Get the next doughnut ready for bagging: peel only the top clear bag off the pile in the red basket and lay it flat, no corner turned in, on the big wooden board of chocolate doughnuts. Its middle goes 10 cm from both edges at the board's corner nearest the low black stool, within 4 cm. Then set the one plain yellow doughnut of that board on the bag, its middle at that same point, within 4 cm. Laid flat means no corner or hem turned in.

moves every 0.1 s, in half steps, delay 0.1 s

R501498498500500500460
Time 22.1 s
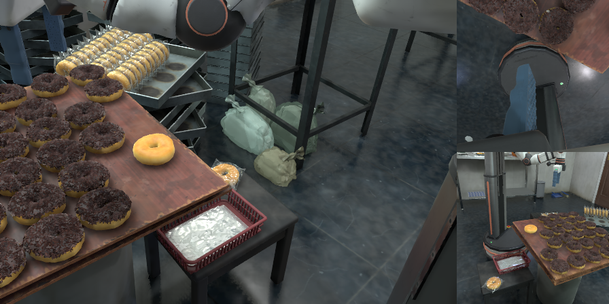C537 R436573378500600500512500599096e497540361

R518518511500496500460
R545546531500490500460
R563564542500486500460
R566568547500484500472
R566568545500484500500
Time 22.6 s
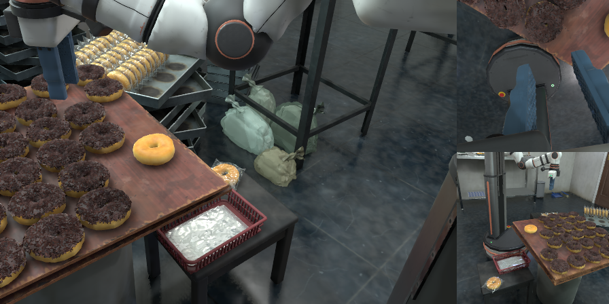C537 R448586387500600499502501600025e509549366

R565568543502484499500
R565568543502486501500
R563568544501486502500
R564568546500484500500
R564568546502484499500
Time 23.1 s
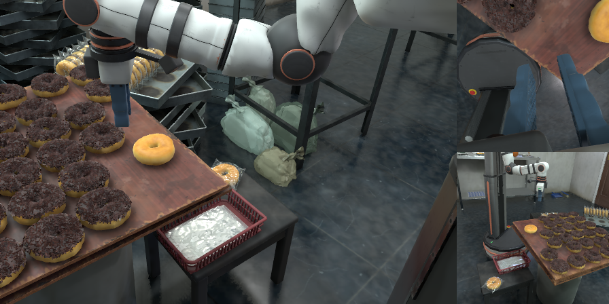C537 R463603398500600499489500599025e525556375

R564566546502486499500
R563566544500486500500
R564568546500486500500
R564568546502486501500
R547548532502490501500
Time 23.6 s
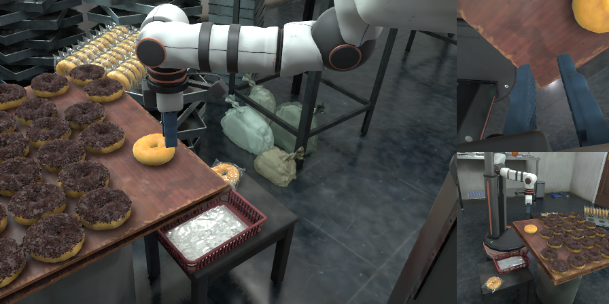C537 R481623412500600499474501597025e542557387

R520518513
hold
hold
hold
R499500498500498500500
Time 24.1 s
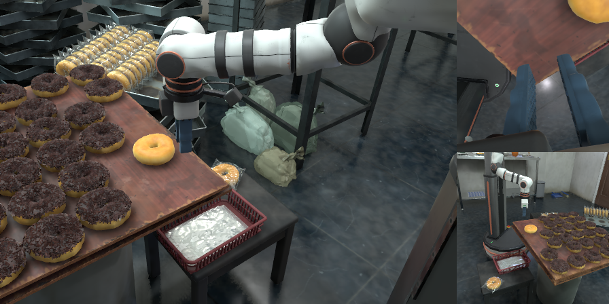C537 R486627415500600500471500596025e547556390

R495506497502498501500
R477528492509500503500
R459548489514502504500
R452556487518500505500
R457556488518500505500
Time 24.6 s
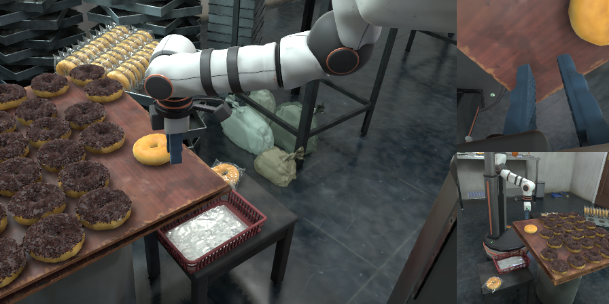C537 R480635413498600507471493595025e541557385

R473548493
R487538506
R493522519
R492508529
R489502533
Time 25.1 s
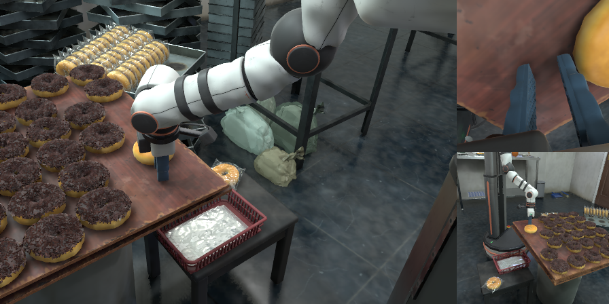C537 R474645416496599513471487595025e526556382

R489500534
R489498533
R489496534
R489498534
R490498530
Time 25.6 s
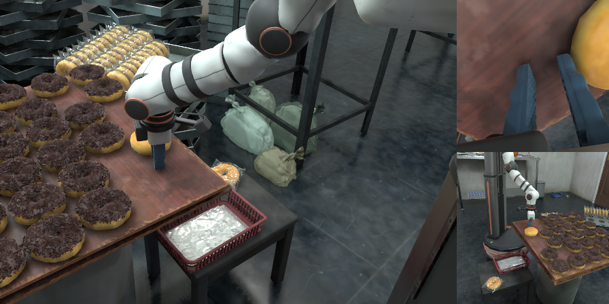C537 R470646426496599513471487595025e517551387

R494498516
hold
hold
hold
hold
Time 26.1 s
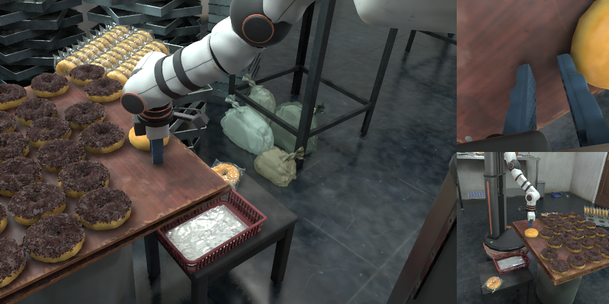C537 R470645428496599513471486595025e514550388

hold
R501498498
hold
R501498498
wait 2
R503474489498496499500
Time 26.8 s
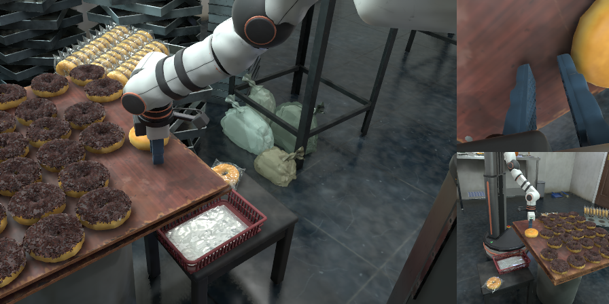C537 R470645428496599513471486595025e515550388

R507446481495490497500
R526438490493488498500
R545444505493486498500
R562458527493486496500
R577472548493486496500
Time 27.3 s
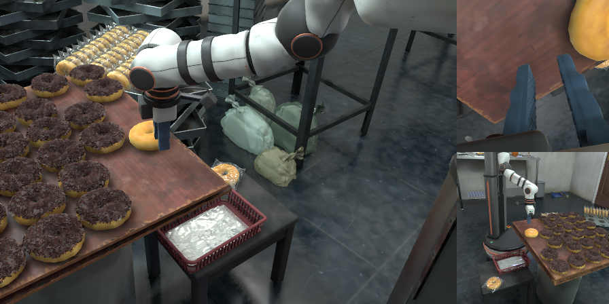C537 R477632427496600509462491592025e537554394

R584478556493486498500
R584478558495486497500
R584478558497486497500
R584480558495486497500
R584480556495486497500
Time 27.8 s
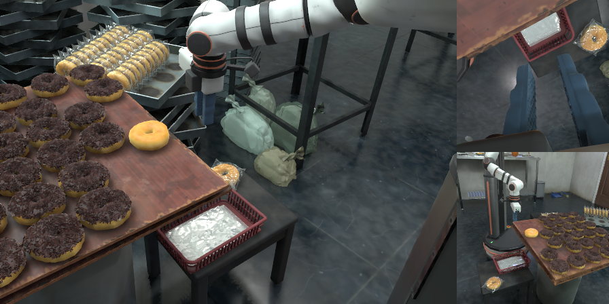C537 R497627442498600505451495587025e553545409

R582478559497486497500
R582478557498486499500
R581480555496488499500
R553484536498492499500
R519492513
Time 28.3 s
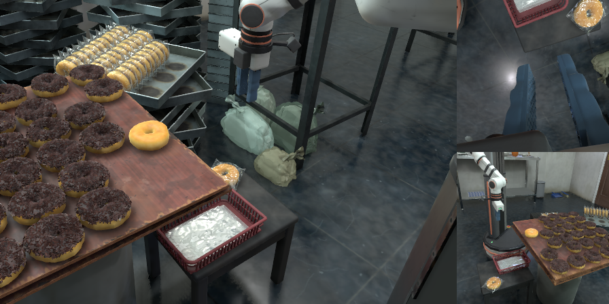C537 R520622458499600500440499580025e563523426

hold
hold
hold
hold
hold
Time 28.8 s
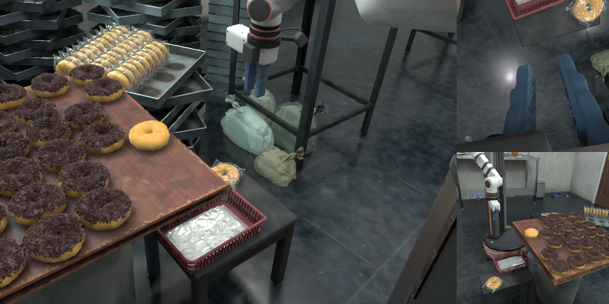C537 R523621460500600500439499579025e563520427

R499504498
R499512498e498518499
R499520498e499522502
R499528498e499530502
R499534498e498540499
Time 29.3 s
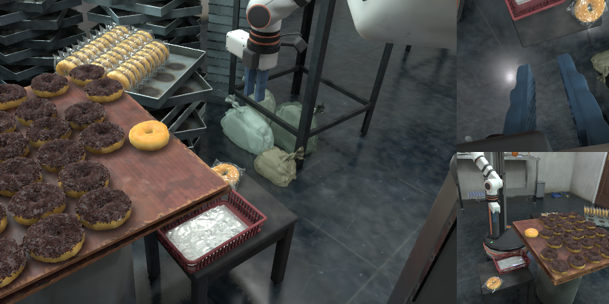C537 R523626460500600500439499579025e563525427

R499542498e498552494
R499548498e499560490
R499546498e498556492
R499538498e498544499
R500536500e498538501
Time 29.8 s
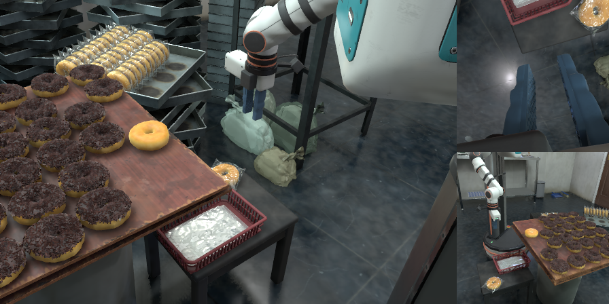C537 R523637460500600500439500579025e563537425

R499536498e498540501
R499534498e498538501
R499532498e498536501
R499534498e498538501
R499538498e498544499
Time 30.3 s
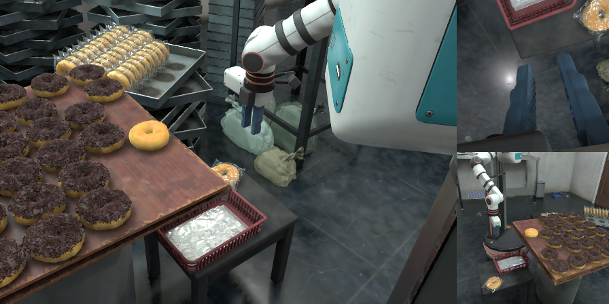C537 R523647460500600500439500579025e563547425

R499538498e498542499
R499536498e498540501
R500536500e498538501
R500536500e499538502
R499538498e498542501
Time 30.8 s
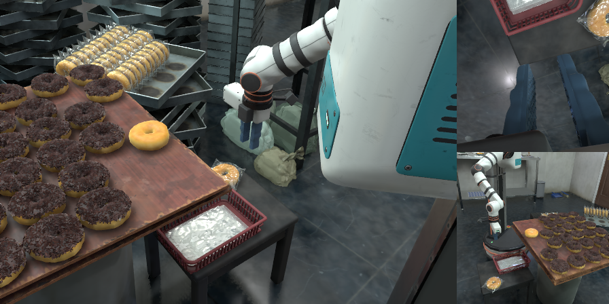C537 R523658460500600500439500579025e563558425

R499538498e499544498
R499538498e499542498
R499540498e499544498
R499538498e498540501
R499538498e498540501
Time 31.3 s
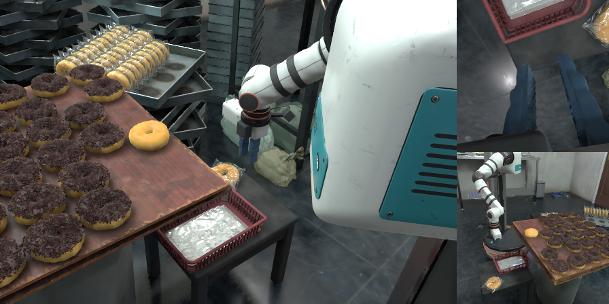C537 R523669460500600500439500579025e563569425

R501540498e499544498
R501536498e498540501
R500536500e498540501
R500536500e498540501
R499536498e498538501
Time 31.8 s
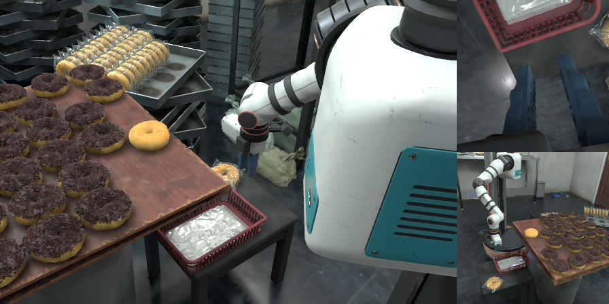C537 R523680460500600500439500579025e563580425

R499538498e499544498
R499536498e498542499
R499534498e498536501
R499536498e498540501
R500538500e498542501
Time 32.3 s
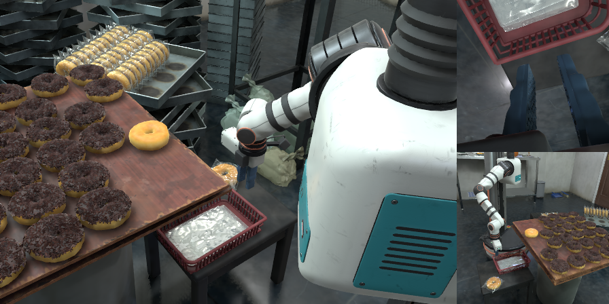C537 R523691460500600500439500579025e563590425

R500532500e499532504
R499524498e499518511
R499516498e498514507
R500508500e498512501
Re499508498
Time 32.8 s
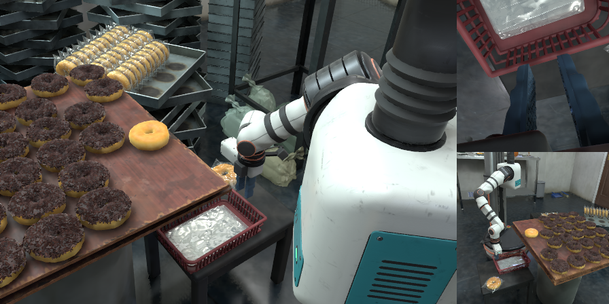C537 R523698460500600500439499579025e563597427

R501500498
hold
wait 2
R481526487500498500500
R465552473
R459560468499498498500
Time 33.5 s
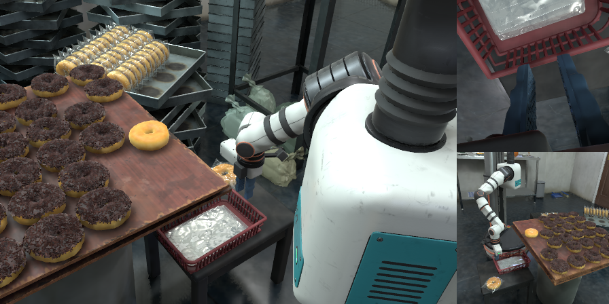C537 R520702458499600500438500579025e561608421

R464558471
R472552477
R480544483
R486536488
R491528492
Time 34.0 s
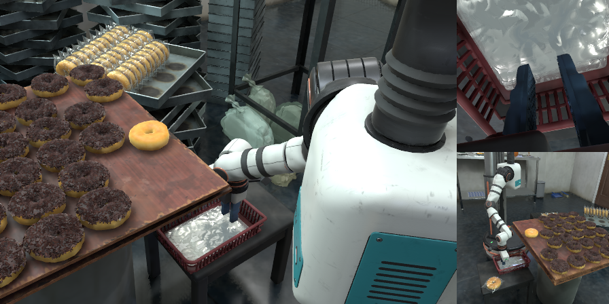C537 R513715453501600499438501578025e551621411

R495520497
R499516498
hold
R501506498500498500500
hold
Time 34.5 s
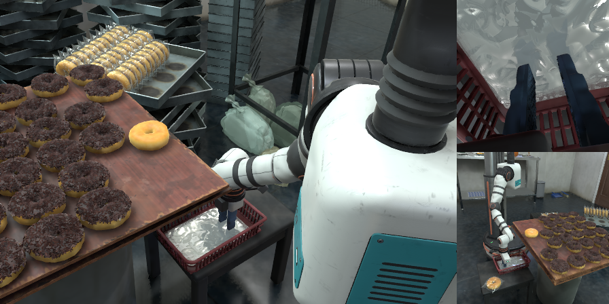C537 R512720452500600500437500578025e545624408

hold
R501506498499500498475
hold
hold
hold
hold
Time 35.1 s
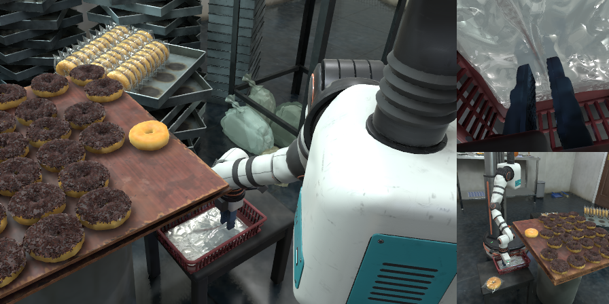C537 R512720452500600500437500577002e544624408

hold
hold
hold
R506488500500502500500
R512472505
R513458509
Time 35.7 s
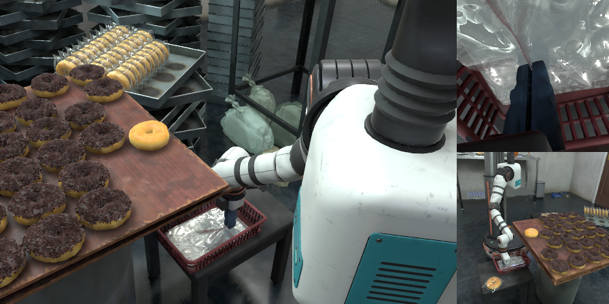C537 R513718452500600500437500578002e546624409

R514448511
R517436514
R522426517
R526422524
R525426528
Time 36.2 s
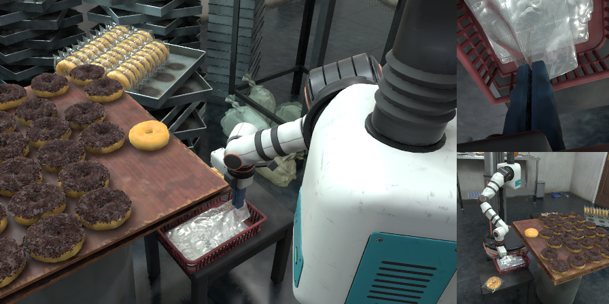C537 R517702457500600501437499578002e561610420

R515454516
hold
hold
hold
R499498498
hold
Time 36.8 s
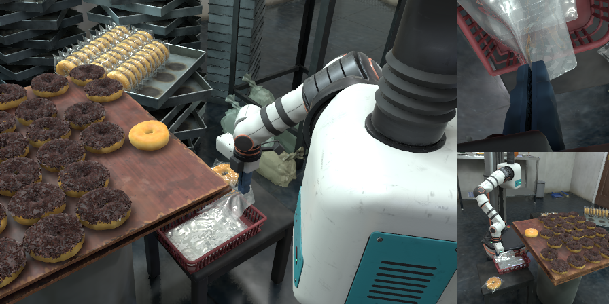C537 R520694460500600500437500578002e561592430

R499496498
R500490500e500492500
R500480500e499486498
R501472498e501476498
R501464498e501468498
R501456498e499456502
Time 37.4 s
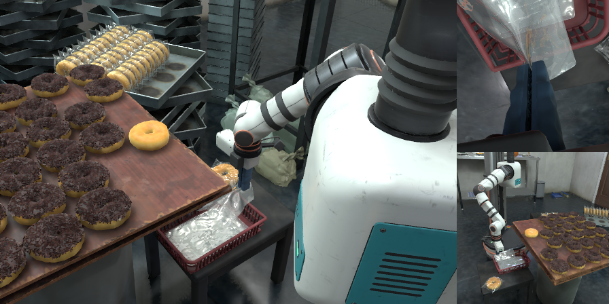C537 R520690460500600500437500578002e561588430

R501448498e492440509
R499448498e492440509
R500452500e495448504
R500456500e498458501
R501458498e500460500
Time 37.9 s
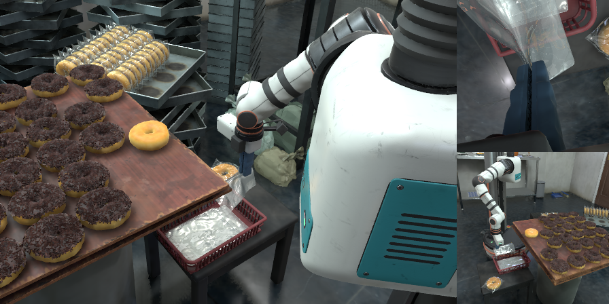C537 R520677460500600500437500578002e559573432

R501460498e503468497
R501458498e503466497
R499456498e502460499
R499456498e498456501
R501458498e500462500
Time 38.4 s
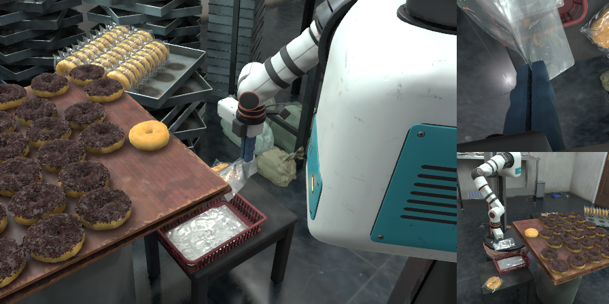C537 R520666460500600500437500578002e559561432

R501458498e500460500
R499458498e502464499
R499460498e505472494
R499460498e505468496
R501458498e500460500
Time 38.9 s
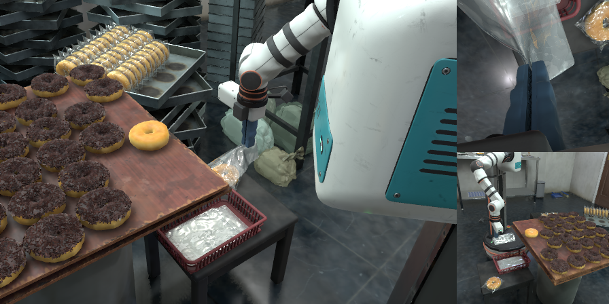C537 R520655460500600500437500578002e559550432

R500456500e500460500
R499458498e503466497
R501458498e502464499
R501458498e500462500
R499456498e498458501
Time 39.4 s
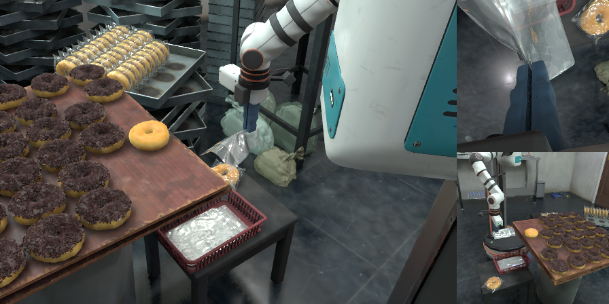C537 R520643460500600500437500578002e559539432

R499458498e502464499
R501458498e503466497
R501462498e508476491
R499470498e512494486
R499478498e507496489
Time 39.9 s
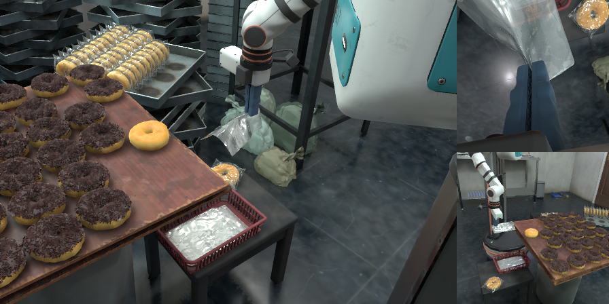C537 R520632460500600500437500578002e560529431

R499488498e501494498
hold
hold
hold
hold
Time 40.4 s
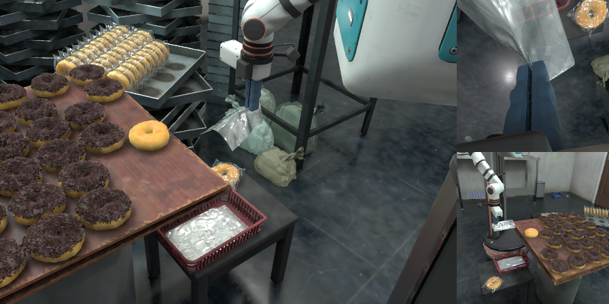C537 R520630460500600500437500578002e561528430

R468494464500502500500
R436490432500504500500
R424490420500504500500
R424490420500504500500
R424490420500506500500
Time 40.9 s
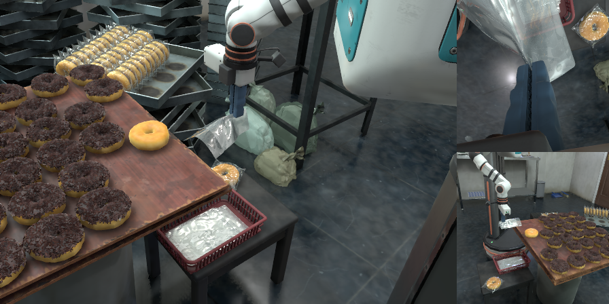C537 R509628448500600500439500579002e562535426

R424490420500506500500
R424492420500504500500
R428498426500504500500
R445520443500504500500
R466546464
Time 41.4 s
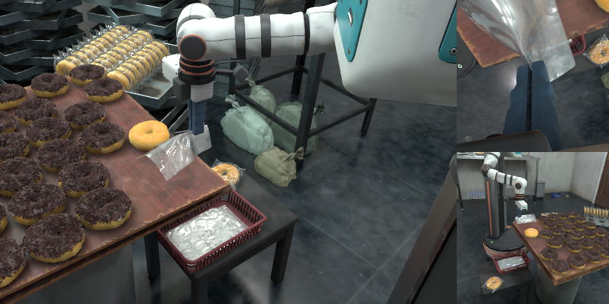C537 R487627426500600500443500582002e549563403

R486558481
R498556494
R502546499
R502536501
R501530502
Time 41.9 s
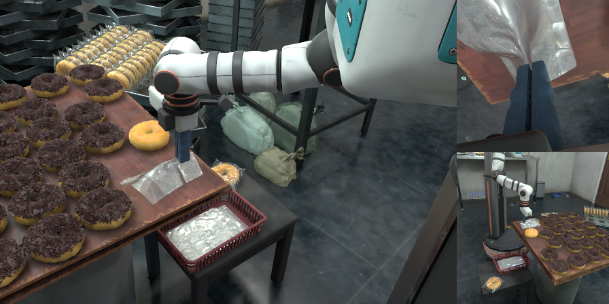C537 R484641422501600499444501583002e542567394

R502528499
R502516499
R500504500
hold
hold
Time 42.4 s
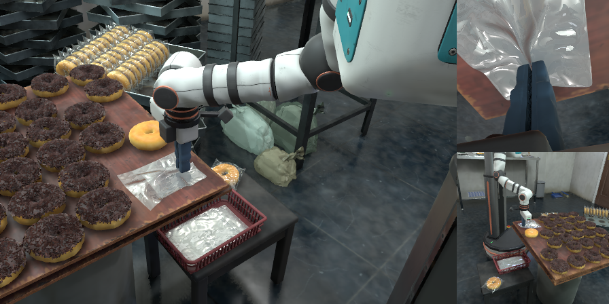C537 R484646422500600500444500583002e541568393

hold
hold
R502500499500500500531
hold
hold
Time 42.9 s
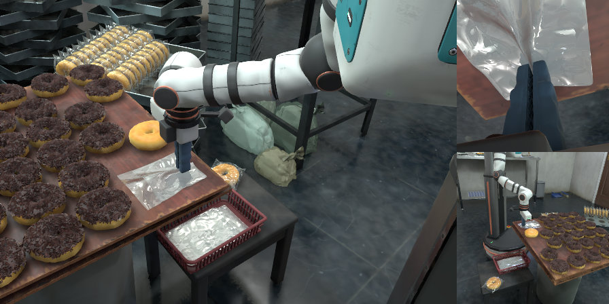C537 R484646422500600500444500583009e541568393

R499498498
R499494498
R499474498
R500454500
R500446500
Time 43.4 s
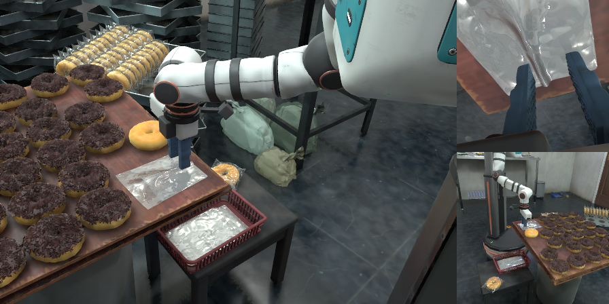C537 R484640422500600500444500583033e544567395

R493446506
R476458526
R465472542
R474486531
hold
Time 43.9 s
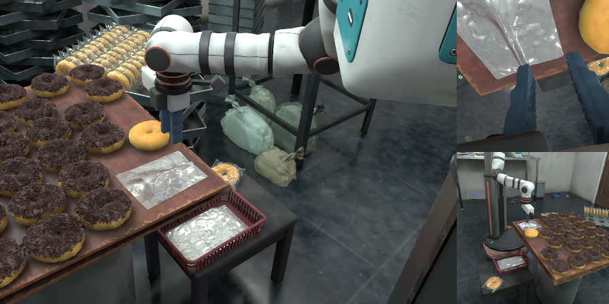C537 R479631429500600500444500583033e541565400

hold
hold
R492500500501516504540
R484502503500532506540
R482502501500534508540
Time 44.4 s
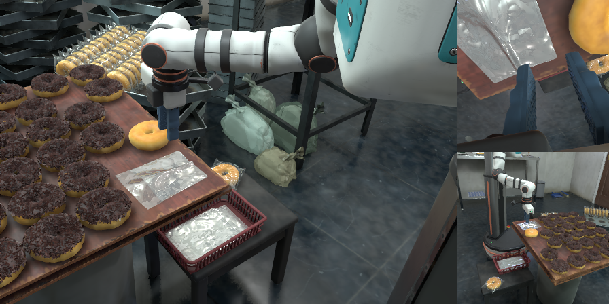C537 R477631429498600500451499587033e539564401

R482500503502534508540
R482500503500534508540
R482500503500534508540
R482500503500534508540
R482502503500534506540
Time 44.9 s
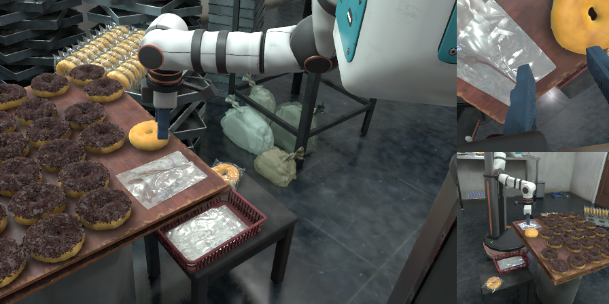C537 R472631431491600502483497598064e538564401

R482502503502534506524
R482500503502534508500
R482500503500534508500
R485502505500534508500
R483502505500534508500
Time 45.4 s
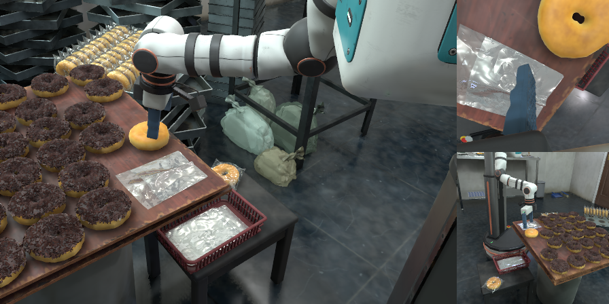C537 R467632432486599506517497599096e535565399

R483500505500534506500
R482500503500534506500
R484500503502534508500
R484500503502534508500
R485500505500532508500
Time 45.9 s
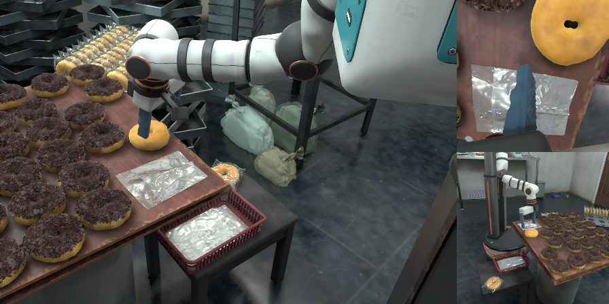C537 R462632434481597513552499586096e531566396

R490500503499520504500
hold
hold
hold
R488518508
R476536518
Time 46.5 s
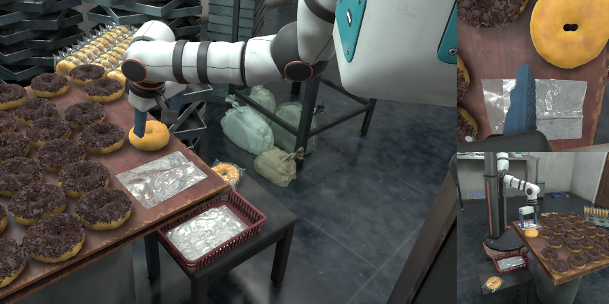C537 R461632434481597514559500581096e530566396

R477538513
R487534506
R493532504
R495528504
R496516501
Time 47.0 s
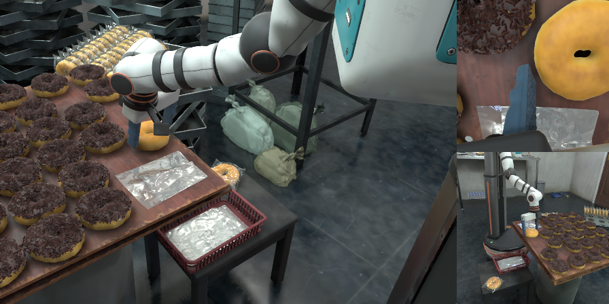C537 R456643438481597513559500581096e517562394

hold
R502500499
hold
hold
R499498498500500500482
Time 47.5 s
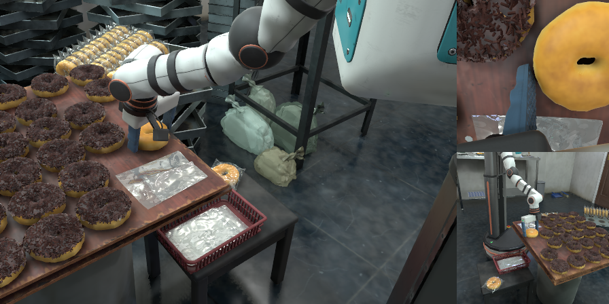C537 R456645438481597514559500581096e514561394

hold
hold
hold
hold
R501498498502500499497
hold
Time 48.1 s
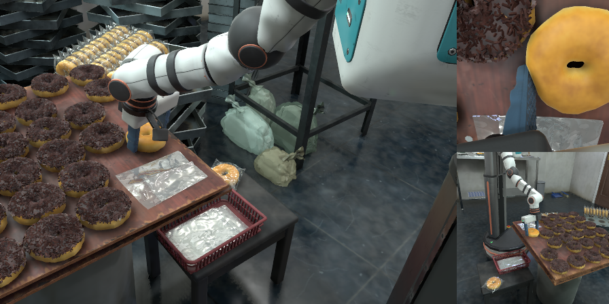C537 R455645438481597514559500581079e514561394

hold
hold
R500478500
R500460500
R504454499
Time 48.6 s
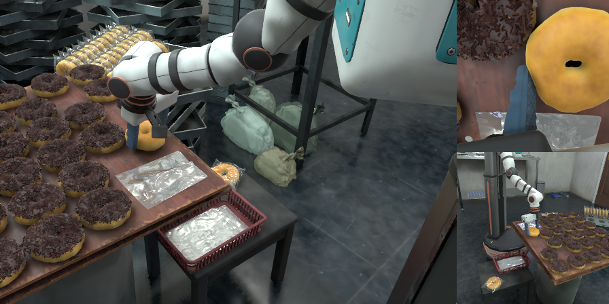C537 R455642438481597515559499581077e516562394

R503456497
R501472498
hold
hold
hold
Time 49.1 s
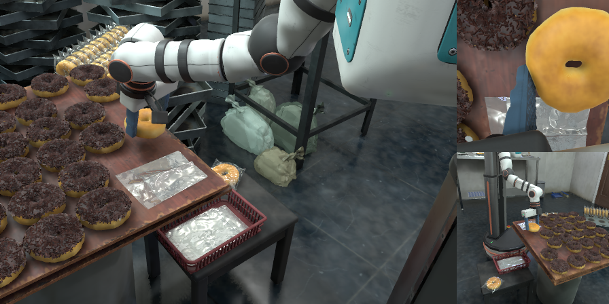C537 R456635438481597515559499581077e522563395

hold
hold
R515498458
R528496419
R534494404
R534498404
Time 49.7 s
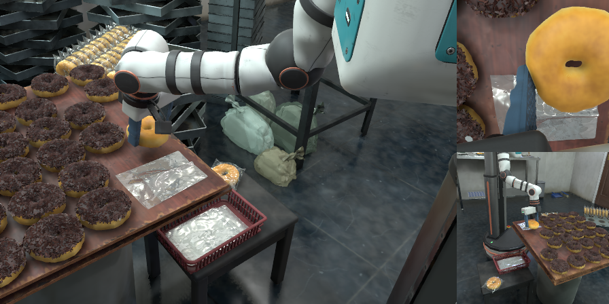C537 R459634427481597515559499581077e528567391

R532506411498500501500
R527512423
R516522449
R506530477
R502536493
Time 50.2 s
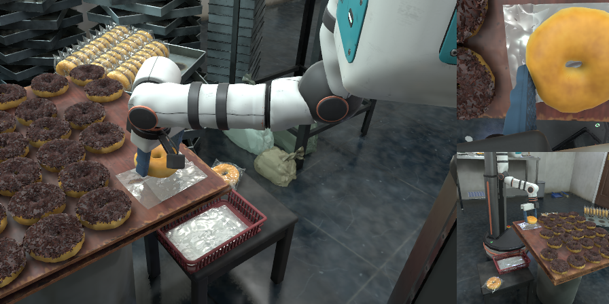C537 R466638408481597515559500581077e539571377

R502532499
R502518499
R499504498
hold
hold
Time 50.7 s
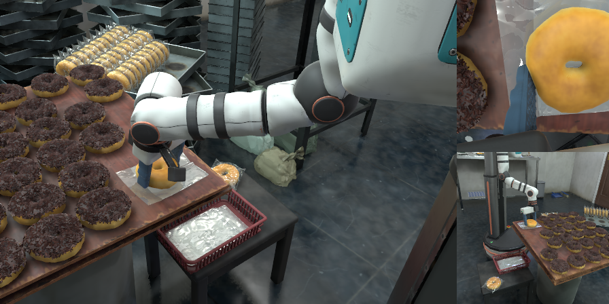C537 R466643408481597514559500581077e537571376

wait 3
R502500499500500500519
hold
hold
R499498498
hold
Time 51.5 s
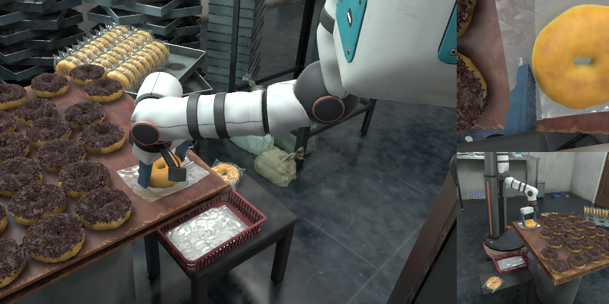C537 R466644408481597514559500581096e537571377

hold
R499498498
R499490496
R496480495
R498464494
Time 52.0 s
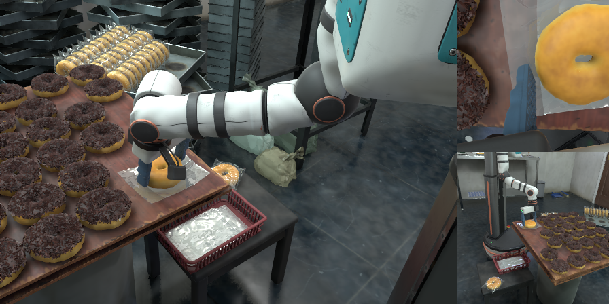C537 R466641407481597514559500581096e538571376

R503450495
R512436490
R521426485
R525422480
R525426480
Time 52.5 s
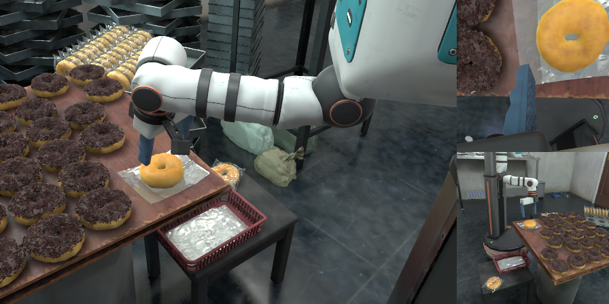C537 R470623404480597515559500581096e544572374

R517456487
R505488494
R499500498
hold
hold
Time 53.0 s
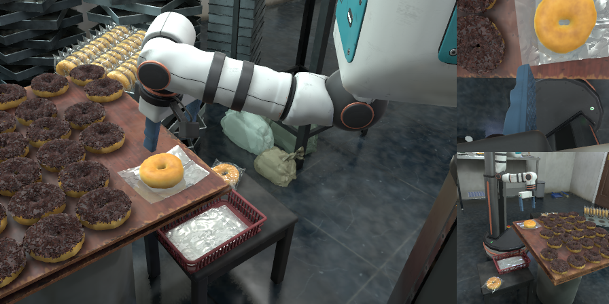C537 R472617403481597514559500581096e546572373

hold
hold
hold
hold
hold
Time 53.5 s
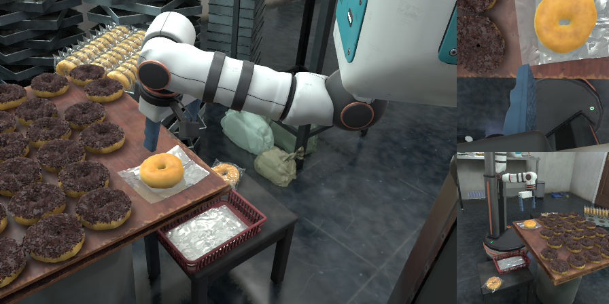C537 R472617403481597514559500581096e546572374

hold
hold
hold
hold
hold
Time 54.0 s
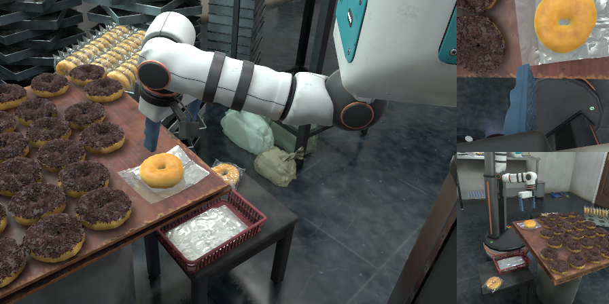C537 R472617403481597514559500581096e546572374

done
